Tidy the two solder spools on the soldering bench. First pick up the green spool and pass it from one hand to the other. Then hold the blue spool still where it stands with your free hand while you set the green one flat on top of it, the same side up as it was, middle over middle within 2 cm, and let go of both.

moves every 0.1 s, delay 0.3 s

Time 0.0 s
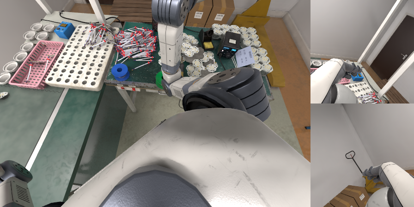C568 R530533366497528596594469512096t515488623i521606624m504606625r487607622l472604602e520594308 L412529306533534588592509462096t515512623i521394624m504394625r487393622l472396602e406577228

hold
Rm500498500
Ri498500500m500481499r500489501l500498501
Ri496500500m500456485r500458494l502476507
Ri495500500m502446462r502437467l506446496
Rm502461457r503451448l507440468
Ri498500500m502484470r502479458l505464455
Rl501490466
Rm500499494
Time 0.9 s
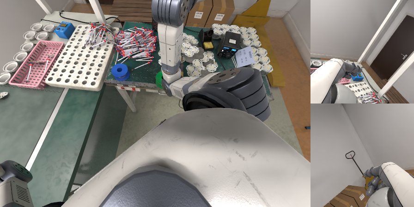C568 R530533366497528596594470512073t515488623i516604624m505547590r489542589l477548596e520594308 L412529306533534588592509462096t515512623i521394624m504394625r487393622l472396602e406577228

Rm500500496r500500498l500501495
Rr500500498l500501497 Lm500502500
Rr500500498l501500498 Li498500500m500519499r500511501l500502501
Rr500500498l501500499 Li496500500m500544485r500542494l502524507
Li495500500m502554462r502563467l506554496
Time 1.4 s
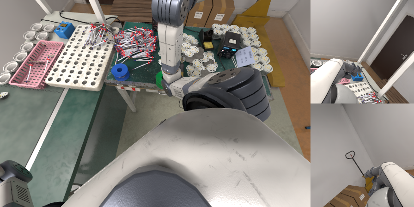C568 R530533366497528596594470512072t515488623i515606624m506544575r490539569l478539561e520594308 L412529306533534588592509462096t515512623i521394624m504394625r487393622l472396602e406577228

Lm502539457r503549448l507560468
Rr500501499 Li498500500m502516470r502521458l505536455
Ll501510466
Lm500501494
Rt500501500i500499500 Lt500499500i500501500m500500496r500499495l500499494
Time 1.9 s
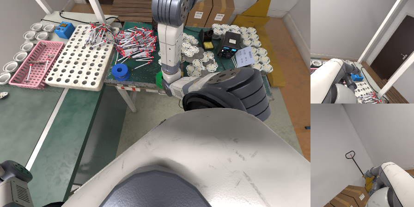C568 R530533366497528596594470512072t515488623i515606624m506544575r490539567l479539560e520594308 L412529306533534588592509462071t515512623i516396624m506456581r490460574l479462576e406577228

R499500503500498499500t500512501i500489501 L501502501t500495501i500504501
R496499507501495496500t500512501i500487501 L503505504500501501500t500493501i500506501
R493499512501491493500t500514501i500485501 L505509507499503501500t500493502i500508502m500500499r500500499
R491499516501488491500t500513500i500486500 L507513509499503502500t500490502i500511502m500500497r500500498l501500498
R489500517501486490500t500513500i500487500 L508514509499503502500t500499500i499500500m500501500r500501500l501500500
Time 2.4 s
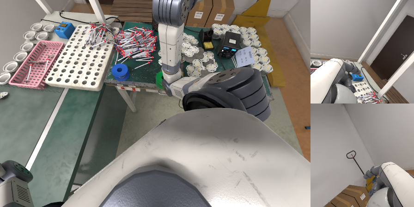C568 R529533367494528596593467515057t515498624i515595625m506544575r490540567l479539560e521595308 L413530307533534588592509462065t515507624i515399625m506456575r490460566l478461560e406577228

R488501515502485490500t500513500i500488500 L509515509499503502500m500500501r500500501
R488502513502485489500t500510500i500495500 L509515509499504502500i500495499r500500501l500500501
R489503511502485489500t500503500i500496500 L509515509499504502500
R489505509502485489500t500502500e530503495 L509515509499503502500
R489506507502485490500i500497500r500500499e531502494 L509515508499503502500
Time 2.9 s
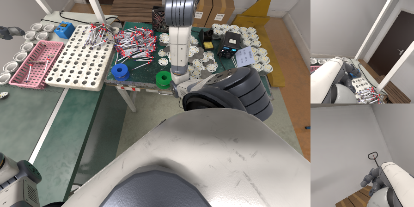C568 R523533376475529592579451537028t515517624i515576625m506544574r490540567l479539560e531597307 L418537312537537585589512456060t515504625i515402625m506457574r490460566l479461560e409582227

R489507504501485490500t500509499i500490499m500500498r500500497l500500498 L510515507499503502500
R489508502501485489500t500504500i500497500m500500499r500500499l500500499 L509516507499503501500
R489510500502485489500t500499500i500503500m500500501r500500501l500500501 L510515507499503501500
R490511498502485490500m500500501l500500501 L510515506499503502500
R490512495502485490500 L511516505499503502500
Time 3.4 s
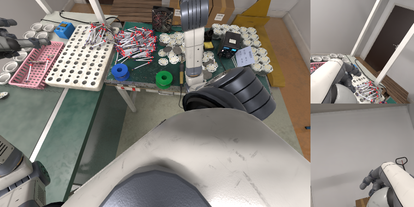C568 R516537379456534583555436554018t515523624i516569625m506544573r490540565l479539558e547598304 L423546316541540582586514450060t515504624i515401625m506456574r490460566l479461560e413586226

R490513493502485489500 L511516505500503502500
R491514491501485489500 L511516505499503502500
R492514489501485490500 L511515504499503501500
R493515487501485490500 L511515504499503501500
R493517486502485489500 L511515504499503502500
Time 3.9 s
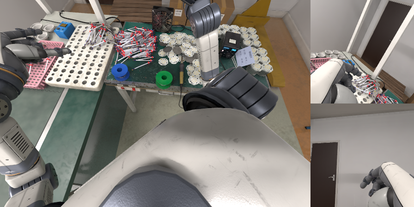C568 R511544375442541570524427564025t515519624i516575625m506544574r490540566l479539560e564595296 L429554319544543579582516445060t515504624i515401625m506456574r490460566l479461560e416590224

R494518486502485489500 L511516503499502502500
R496519486501485490500e536471484 L512516502499502502500
R498519486501485490500 L513515502499503502500
R499520486501485490500 L512515502499503501500
R499520487501486490500 L510514501500503501500
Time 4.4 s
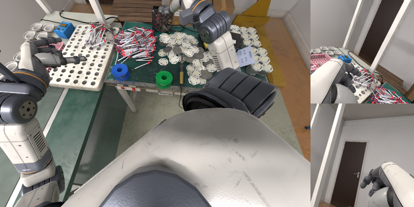C568 R507553367434552554491423564025t515519624i516575625m506544574r490540566l479539560e582585287 L435563320547545576579518441060t515504624i515401625m506456574r490460566l479461560e420594222

R500518487501488491500e523460494 L510512500500503501500
R501516488501489493500e515467496 L509511500499502502500
R504517490500490493500e508483494 L509510500499502502500
R506517490501490492500e498507493 L509510500499502501500
R506518487501488491500e492523492 L510512500499502501500
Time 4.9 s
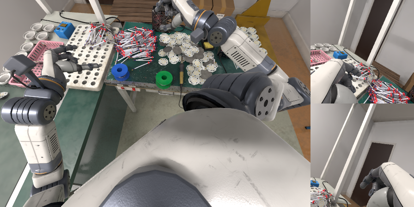C568 R507564359432562539464426556025t515519624i516575625m506544574r490540566l479539560e596564282 L441570321549548573575519437060t515504624i515401625m506456574r490460566l479461560e423597219

R507520484501486491500e491523492 L511513500499503501500
R509523483502485490500e493516493 L513514499499503502500
R511524482502485489500 L513514498499503502500
R514525482502485489500 L514514498500503502500
R516525483501485489500 L513514498500503502500
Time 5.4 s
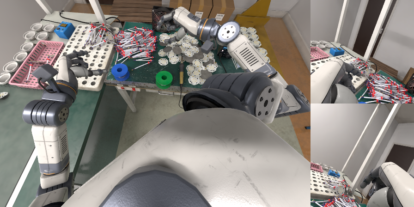C568 R511574352436572525441432544025t515519624i516575625m506544574r490540566l479539560e594572278 L447577320551550570572520433060t515504624i515401625m506456574r490460566l479461560e426599217

R518525484501485489500 L513515498499503502500
R520525484501485489500 L513514499499503501500
R522525483501485489500 L513514499499504501500
R522525484501485490500 L512515500499504502500
R520525487501487490500e499503500 L511516502499503502500
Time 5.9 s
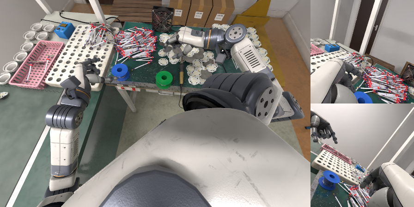C568 R521588341446584510419446523025t515519624i516575625m506544574r490540566l479539560e593574275 L454584319553553566567521429060t515504624i515401625m506456574r490460566l479461560e430601214

R512523491501491493500 L509512502499502501500
R504518495501495496500 L506508501499502501500
R500510498500498498500 L502504500
hold
L500500500
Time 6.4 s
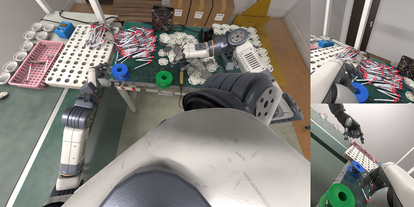C568 R529601335457590502410457504025t515519624i516575625m506544574r490540566l479539560e593575274 L460591319555555562563522425060t515504624i515401625m506456574r490460566l479461560e431602213

hold
R499501500
R496509500
R493517499
R490525499 Le497498499
R488529499
R489527500
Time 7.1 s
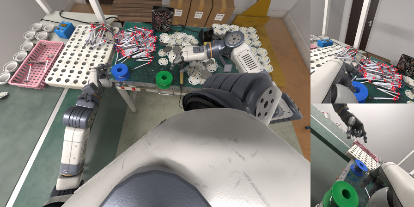C568 R528604335458591502409458504025t515519624i516575625m506544574r490540566l479539560e592576275 L460591320555555562562522425060t515504624i515401625m506456574r490460566l479461560e431602213

R490522500
R492518500
R493515501
R495511501
R496508500
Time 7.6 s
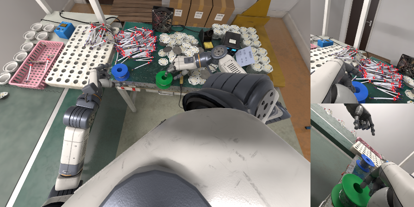C568 R522618334458591502409458504025t515519624i516575625m506544574r490540566l479539560e589581275 L460592319555555562562522425060t515504624i515401625m506456574r490460566l479461560e431601212

hold
hold
Rt500502500
Rt500506500i500496500
hold
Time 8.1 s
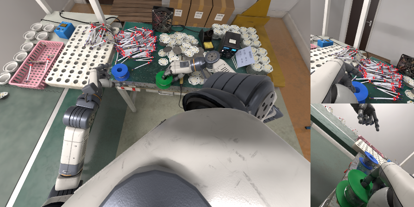C568 R520622334458591502409458504025t515519624i516575625m506544574r490540566l479539560e587582276 L460591320555555562562522425060t515504624i515401625m506456574r490460566l479461560e431601212

Rt500505500i500496500
Rt500504500i499496500
Rt500504500i499496500
Rt500504500i500496500
Rt500504500i500495500
Rt500504500
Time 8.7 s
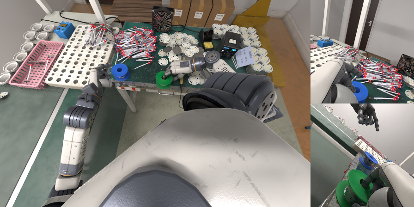C568 R520622334458591502409458504016t515526624i515570625m506543574r490540566l479539560e587582276 L460591320555555562562522425060t515504624i515401625m506456574r490460566l479461560e431601212

Rt500504500i500495500
Rt499504500i500495500
Rt500504500i501495500
Rt500499500i501495500
Rt501507498i501493498r500500499
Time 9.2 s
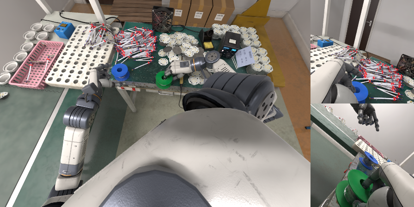C568 R520622334458591502409458504006t515533624i515563625m506543574r490540566l479539560e587582276 L460591320555555562562522425060t515504624i515401625m506456574r490460566l479461560e431601212

Rt502520493i503482493m500500497r500500497l500500498
Rt503531486i505472486l501500497
Rt503531485i505471485m500500497r500500497
Ri505470485m500500497r500500497l501501497
Rt503529487m500500497r500500497
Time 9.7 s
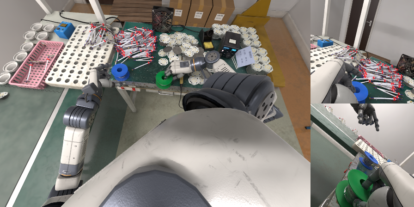C568 R520622334458591502409458504001t515536624i516559625m506544572r490540564l479539558e587582276 L460591320555555562562522425060t515504624i515401625m506456574r490460566l479461560e431601212

Rm500500497r500500497l500500498
Rt504529487m500500497r500500497l500500498
hold
R500495500m500500497r500501498l500501498 L502501502
R500489500 L505503505
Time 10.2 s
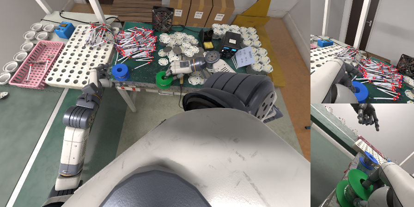C568 R520622334458591502409458504000t515536623i516559625m506544567r490540560l479540554e587582276 L460591320555555562562522425060t515504624i515401625m506456574r490460566l479461560e431601212

R497480502500500503500 L508504508
R492472503501501506500m500501498r500501499l500501499e502496503 L511506511
R480470507501502509500 L513506513
R467477511501503513500 L513507513
R458483515501503516500r499501499 L513507514
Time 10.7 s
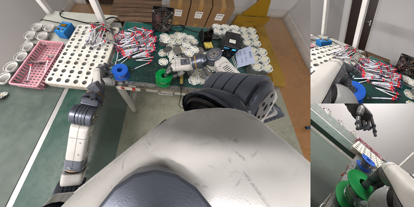C568 R518615335454589503411454504001t515536624i517559625m506544564r490541558l478541552e588581276 L463593323555555562562522425060t515504624i515401625m506456574r490460566l479461560e434603216

R455486516501503516500 L514507514
R460488514501503514500 L512505511
R469490511501503511500 L509504508
R481493507501502507500 L506503505
hold
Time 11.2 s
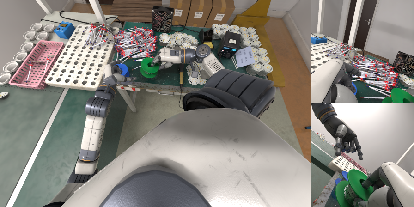C568 R497606343435575507425434508001t515536624i517559625m506545563r490542556l478542551e579589284 L470597330555555562562522425060t515504624i515401625m506456574r490460566l479461560e441605222

R499499500500501502500
hold
hold
L503502503
L508505509500500499500
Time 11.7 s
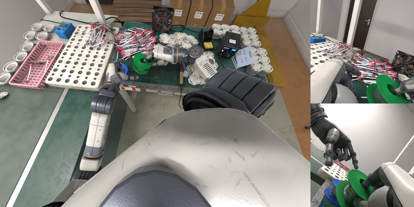C568 R492604344430571509430429509001t515536624i517559625m506545563r490542556l478542551e575592285 L472598331555555562562522425060t515504624i515401625m506456574r490460566l479461560e443605223

L514509515501500498500
L519512520501500497500
L520511521
L518508518500500499500e514499515
L514506513e508498512
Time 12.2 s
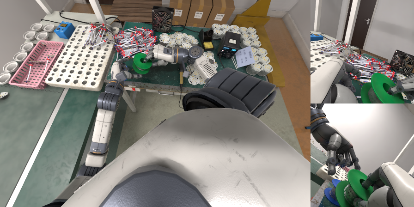C568 R490604345430571509430429509001t515536624i517559625m506545563r490542556l478542551e574592285 L476601337557553563563521425060t515504624i515401625m506456574r490460566l479461560e447605227

L510504509e504498509
L506502506e502498505
Rt506529487r500501499 Le501499502
hold
hold
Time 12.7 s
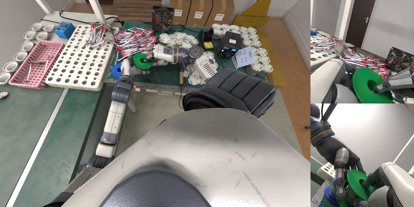C568 R492604345430571509430429509001t515536624i517559625m506545563r490542556l478542551e575592284 L484604344557553562563520425060t515504624i515401625m506456574r490460566l479461560e453605233

Lt500499500i500501500
Lt500495500i500505500
Li500505500
Lt500496500i500505500
Lt500496500i500505500
Lt500496500i500505500
Lt500496500i500505500
Lt500496500i500505500
Lt500496500i500505500
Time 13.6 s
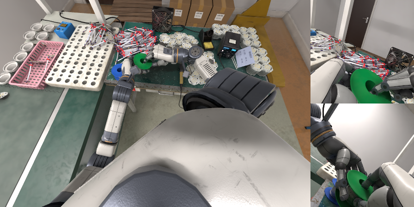C568 R492604344430571509429430509001t515536624i517559625m506545563r490543556l478542551e575592284 L484604344557553562563520425047t516496625i515411625m506456574r490460566l479461560e453605233

Lt500496500i500505500
Lt500496500i500505500
Lt500496500i500505500
Lt500496500i500505500
Lt500496500i500505500
Lt500496500i500499500
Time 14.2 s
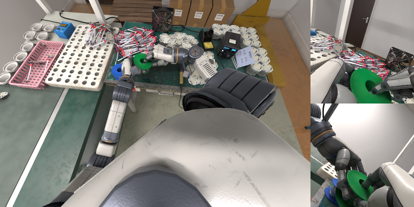C568 R492604344430571509429430509001t515536624i517559625m506545563r490543556l478542551e575592285 L484604344557553562563520425037t516490625i515420625m506456574r490460566l479461560e453605233

L501501500t499500500i500501500
Lt500488499i501514498m500500498r500500499l500500499
Lt502476496i503527494m500500497r500500497l500500497
Lt503467492i504533490m500500497l501500497
Rt507530487 Lm500500497r500500497
Lt503466491i504533490m500500497r500500497l501499497
Lt502466491m500500497
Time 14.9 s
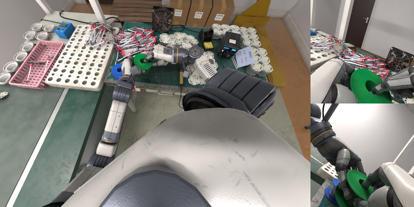C568 R492604344430571509429430509001t515536624i517559625m506545563r490543556l478542551e576592284 L484604344557553562563520425031t515486624i516424625m506456572r490460564l479461557e453605233

Lm500500497r500500497l500500498
Lm500500497l500500498
hold
R500500500t503516495i502484494 Lt503466491m500500497r500499497l500499498
Rt500501500i500499500
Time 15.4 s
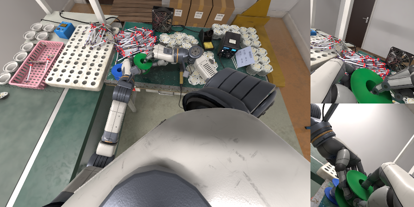C568 R492604344430571509429430509002t516535624i517559625m506545563r490543556l478542551e576592285 L484604344557553562563520425030t516485625i518424625m506456567r490460561l479460554e453605233

Rt500498500i500502500 L501499500501500499500
Rt501497500i500504500 Lm500499498r500499498l500499499
Rt500491499i499510499m500500502r500499502l500499502
Rt500485499i499513500m500500504r500497503l500499504
Ri499510500m500500506r500498506l500499503 L500498500
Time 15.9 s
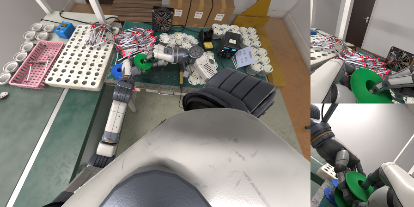C568 R492604344430571509430429509007t515531625i517561625m506545563r490543556l478542551e575592284 L484605344557553563563520425031t516485625i517423625m506456563r490458558l478459552e453605233

Rt500494500m500500506r500499504l501499505
Rt500500501m500500505
Rm500499505r500500502l501499503
R502498499r500500502l500500502
R505495499t500501500r500500502 Lt505466491r500499499
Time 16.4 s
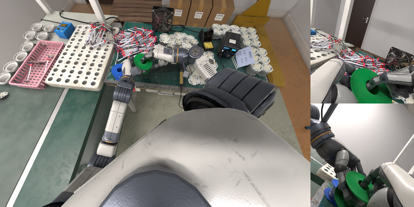C568 R492604344430570509430429509027t515518624i515574625m506545571r490540562l478540557e575593284 L484605344558552563563520425031t515485625i517424625m506455562r490458557l478458551e454605233

R511489498r500500502l500500501
R517483498r500500502e514489498
R521479497498501500500e515488495
R522479497494504502500e513491490
R518482498490506504500e509494487 L496498500
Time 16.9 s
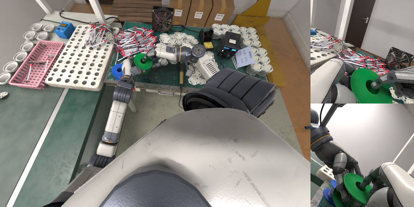C568 R495599344430570509430429509025t515519625i515574625m506544574r490540565l478539559e577590284 L483604344557552563563520425031t516485625i517424625m506455562r490457556l478458551e452605233

R512488499487508505500 L491497501
R505495500486510505500 L481494501500500499500
R499500500485510505500 L469491501500500498500
R493504501485510505500 L461488502500500497500
R487507502486510505500 L458488503499500497500
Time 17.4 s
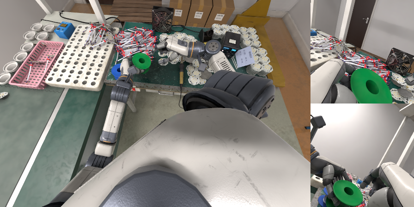C568 R504592343426567505437428531025t515519625i515574625m506544574r490540566l478539559e583587277 L480604345558552563563520425031t517485625i517424625m506455562r490457556l478458551e450604233

R483509503485510506500 L458492502499500497500
R480511503485510506500 L458496502500500497500
R478512503486511505500 L460498502500500497500
R477512503486511505500e504495510 L461499502500500498500
R477512503486510505500 L469499502500500498500
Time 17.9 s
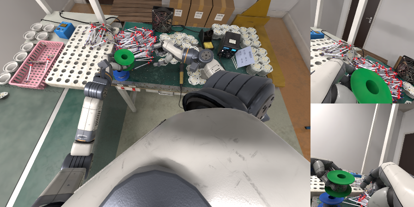C568 R497596344420560502453436560025t515519625i515574625m506544574r490540566l478539559e582588275 L459599346561549562564516425031t517485625i518424625m506455562r490457556l478458551e433599233

R477513503485510505500 L478500501
R475513502485510506500 L488499501
R474516502486510506500e501472551 L495499500
R475521505486510505500e489486544 Lt505466491
R475524506485511504500e480506528
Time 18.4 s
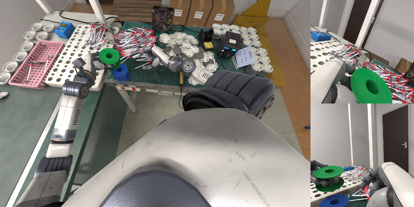C568 R483601346416553502470450581025t515519625i515574625m506544574r490540566l478539559e583584283 L443599347562548562565514425031t516485625i517424625m506455562r490457556l478458551e422593232

R476522504487510503500
R480517501490507503500
R487510500493504502500
R494504500
R499501500499501500500
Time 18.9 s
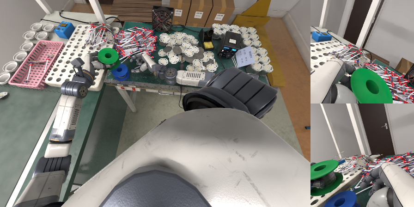C568 R469612348411546505491471595025t515519625i515574625m506544574r490540566l478539559e575583301 L443599347562548562565514425031t517485625i518424625m506455562r490457556l478458551e421592232

hold
hold
Ri500501500m500500501
Rt499494501i500508502m499500510r500499504l501499501
Rt499483501i502516501m498507529r499501523l502496511
Rt500474500i503522500m498535546r498525549l500507535
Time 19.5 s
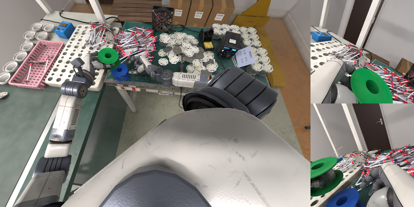C568 R467613348411545506493475596025t515519625i515574625m506544574r490540566l478539559e574584302 L443599347562548562565514425031t517485625i518424625m506455562r490457556l478458551e421592232

Rt501476497i505519498m498554537r496551550l495539546
Ri504515497m499547518r499561528l491566528
Rm501525503r500542505l494551507
Rm501514500l498525494
Rt500499500r500507499l500509495
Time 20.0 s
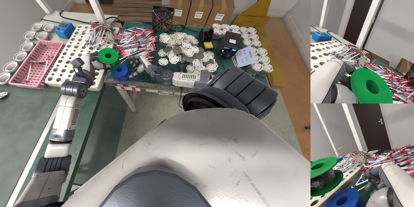C568 R467613348411545506493475596092t515490623i520602625m503592625r487586624l474576610e574584302 L443599347562548562565514425031t517485625i518424625m506455562r490457556l478458551e421592232

Rm500505500l500505498
Rl500502499
hold
Rl500501500
hold
hold
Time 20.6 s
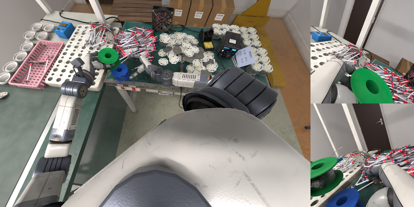C568 R467613348411545506493475596096t515488623i521606624m504606625r488607622l472604602e574584302 L443599347562548562565514425031t517485625i518424625m506455562r490457556l478458551e421592232

hold
R492503501
R485508502
R477512502
R474513502
R474512502
R479510501
R485508500
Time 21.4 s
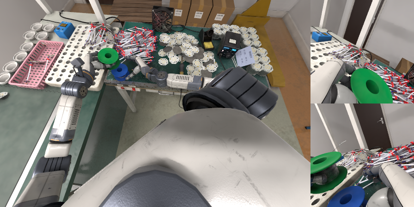C568 R458618349411545505493475596096t515488623i521606624m504606625r488607622l472604602e565590303 L443599347562548562565514425031t517485625i518424625m506455562r490457556l478458551e421592232

R489506500
R494503501
hold
hold
hold
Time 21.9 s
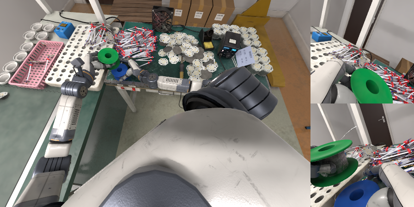C568 R450622350411545505493475596096t515488623i521606624m504606625r488607622l472604602e557594303 L443599347562548562565514425031t517485625i518424625m506455562r490457556l478458551e421592232

hold
hold
R501500500
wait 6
R500501500t500511502i500492502m500494500r500494500l500496502 L501503499498501497500
R499501500t500517502i500484502m500488500r500488500l501492504 L502506498497501493500
R499501500t500515501i500485501m500488500 L503511497497500490500e497498498
Rt500501500i500490500m500488500r500489500l500496502 L505514497496500489500t505466491e498499498
Rt500499500i500502500m500502500r500496500l500496502 L506516498497501493500e502501499
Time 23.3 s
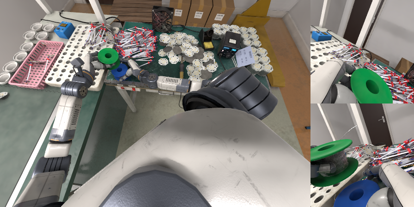C568 R450622350411545506493475596093t515494624i521601625m504603625r488602622l472602604e557595302 L443600347564547561564510424031t517485625i518424625m506455562r490457556l478458551e420592232

Rt500504501i500501501m500504500 L506516499499501496500e505503500
Rt500510501i500499501m500503500 L506514500e505504500
L504510500e504503500
Ri500495500m500498500r500499500l500499500 L502504500e502502500
Ri499494500m500498500
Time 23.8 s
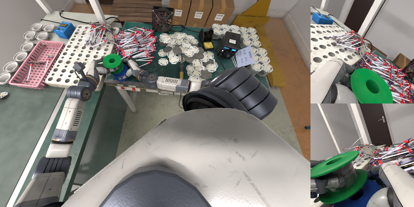C568 R450623350411545506493474596078t515502625i521594626m504596626r488592622l472594607e557595302 L446608346570541558564498423031t519485625i518424625m506455562r490457556l478458551e421593232

Rt501505500l500499500
Rm500498500r500499500l500499501
Rt501506500i500494500r500498500
Ri500493500m500498500l500498501
Rt501507500r500498500 L500500500
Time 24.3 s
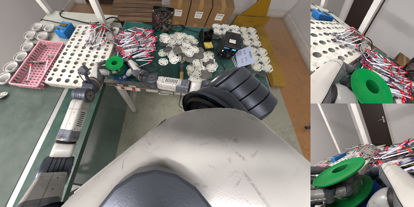C568 R450623350411545506493474596073t515505625i521594626m504593626r488591622l473592608e557595302 L447610346570541558564498423031t519485625i518424625m506455562r490457556l478458551e422593232

L502502500
Rt501508500i500492501m500498500r500498500l500499500 L503504500501500501500
L502504500
L501505500
L501505500
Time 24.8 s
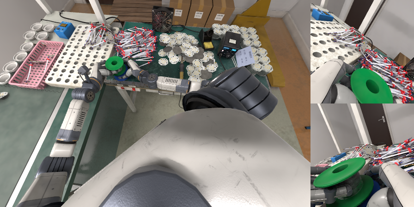C568 R450623350411545505493475596071t515506625i521593625m504591626r488588622l472590609e557595302 L447611346570541558564499423031t519485625i518424625m506455562r490457556l478458551e423594232

L500505500
L500505499
L500505499
L500507499t502466491
R500500500 L500499500
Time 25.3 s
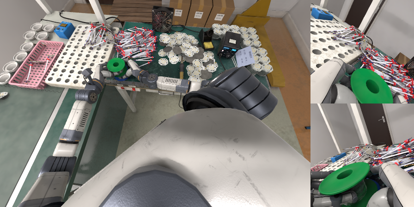C568 R450623350411545506493474596070t515506625i522593626m504590626r488587622l472590609e557595302 L448613346570541559564500423031t519485625i518424625m506455562r490457556l478458551e423594232

hold
L500499500
hold
hold
hold
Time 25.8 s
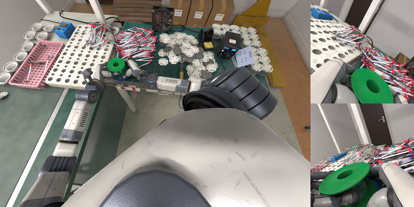C568 R452623350411545506493474596070t515506625i522593626m504590626r488587622l472590609e558595302 L449614346570541559564500423032t519486625i517423626m506455562r490457556l478458551e425594232

Lt500482497i500517497
Lt501500500i500501500
Lt500502500i500498500
Lt501504500i501496500
Lt499510499i500490500m500501503r500501502l500501501
Lt498520499i499479500m500502507r500500504l500501504
Lt497515500i498484500m500502507r500501504l500501503
Lt497507500m500500506l501501505
Li499500499m500499505r500503504l500500503
Lm500499504r500502504l500500503
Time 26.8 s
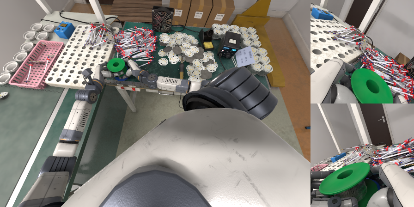C568 R452623350411545506493474596070t515506625i522593626m504590626r488587622l472590609e558595302 L449614346570541559564500423061t517505624i517402626m506457568r490457560l478460554e425594232

L498500497i499500500
L493499494r500500502
Rt502507500i499492500 L484497487r500500502l501500501
L474494478
L471493474
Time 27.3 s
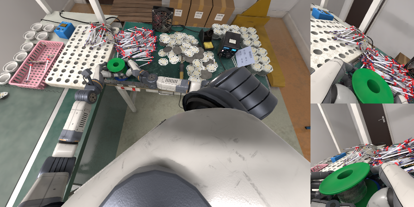C568 R452623350411545506493474596070t515506625i522593626m504590626r488587622l472590609e558595302 L448614345570541559564500423061t515505624i515402626m506456574r490460565l478460558e423594231

L475495478l500501501
L484497486
L492498494
hold
hold
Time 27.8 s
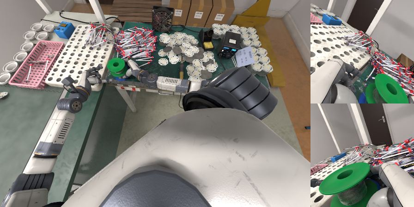C568 R450623350411545505493474596070t515506625i521593625m504590626r488587622l472590609e557595302 L434611334570541559565500424061t515505624i515402626m506456574r490460566l479461560e411587220

hold
Rt501504500i500496500 L497495497499500501500
Rt501500500i500500501 L494489495498500502500
Rt500498500i500502500m500502500r500502500l500502500 L490483491497500504500
R501499500t500496500i500504500m500505500r500505500l500504499 L488478489496500505500
R505497500t500488500i500509499m500511500r500514500l500512495 L486475488496500505500
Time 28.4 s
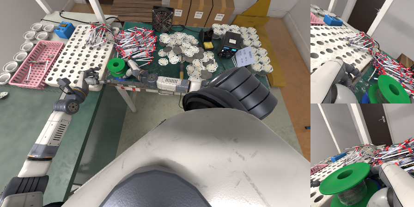C568 R450623350411545505493474596071t515506625i521593625m504590626r488587622l472590609e557595302 L432609333569542558564500424061t515505624i515402626m506456574r490460566l478461560e410586219

R512495499t501484499m500514500r500517500l500513494 L486476488496500505500
R523490499t501483496l500508496 L489482491496500504500
R531484498t500492497i500503499r500506499l500504498 L493487494497500503500
R535477499499500498500t500499500i500502500 L496493497
R535471501498500496500
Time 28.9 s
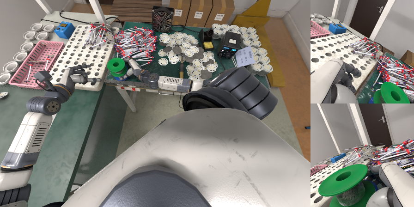C568 R455621349411545506493474596096t515490624i521603625m504603626r488604622l472602604e564592302 L427598327565552555565500424061t515505624i515402626m506456574r490460566l478461560e405579214

R531465504496501494500t500502501 L500500500
R527462505495502492500
R521468505496501492500
R516477504497501494500t500501500
R508488502
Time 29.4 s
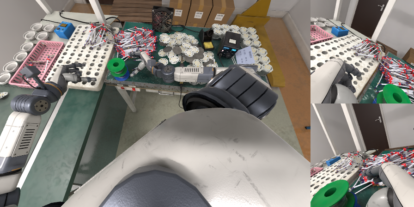C568 R473606350414552505493479598096t515487623i521606624m504606626r488607621l472604602e581567311 L425596326564555554564500424061t515505624i515402626m506456574r490460566l478461560e404578214

R502496501500500499500
hold
hold
R500500500
hold
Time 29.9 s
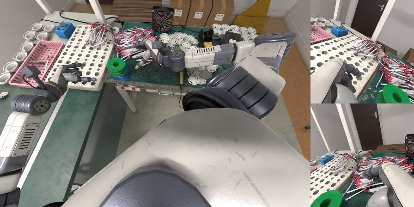C568 R479598352419558505493483598096t515488623i521606624m504606626r488607621l472604602e583556314 L425596326564555554564500424061t515505624i515402626m506456574r490460566l478461560e405578214

hold
R499500500
hold
hold
hold
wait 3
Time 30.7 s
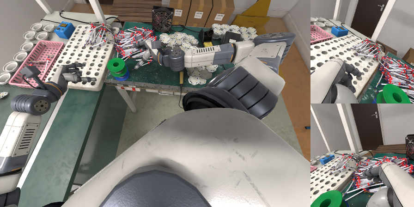C568 R479598352419558505493483598096t515488623i521606624m504606626r488607621l472604602e583556314 L425596326564555554564500424061t515505624i515402626m506456574r490460566l478461560e405578214

hold
hold
hold
hold
hold
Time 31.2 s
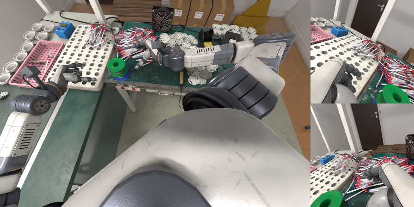C568 R479598352419558505493483598096t515488623i521606624m504606626r488607621l472604602e583556314 L425596326564555554564500424061t515505624i515402626m506456574r490460566l478461560e405578214

done
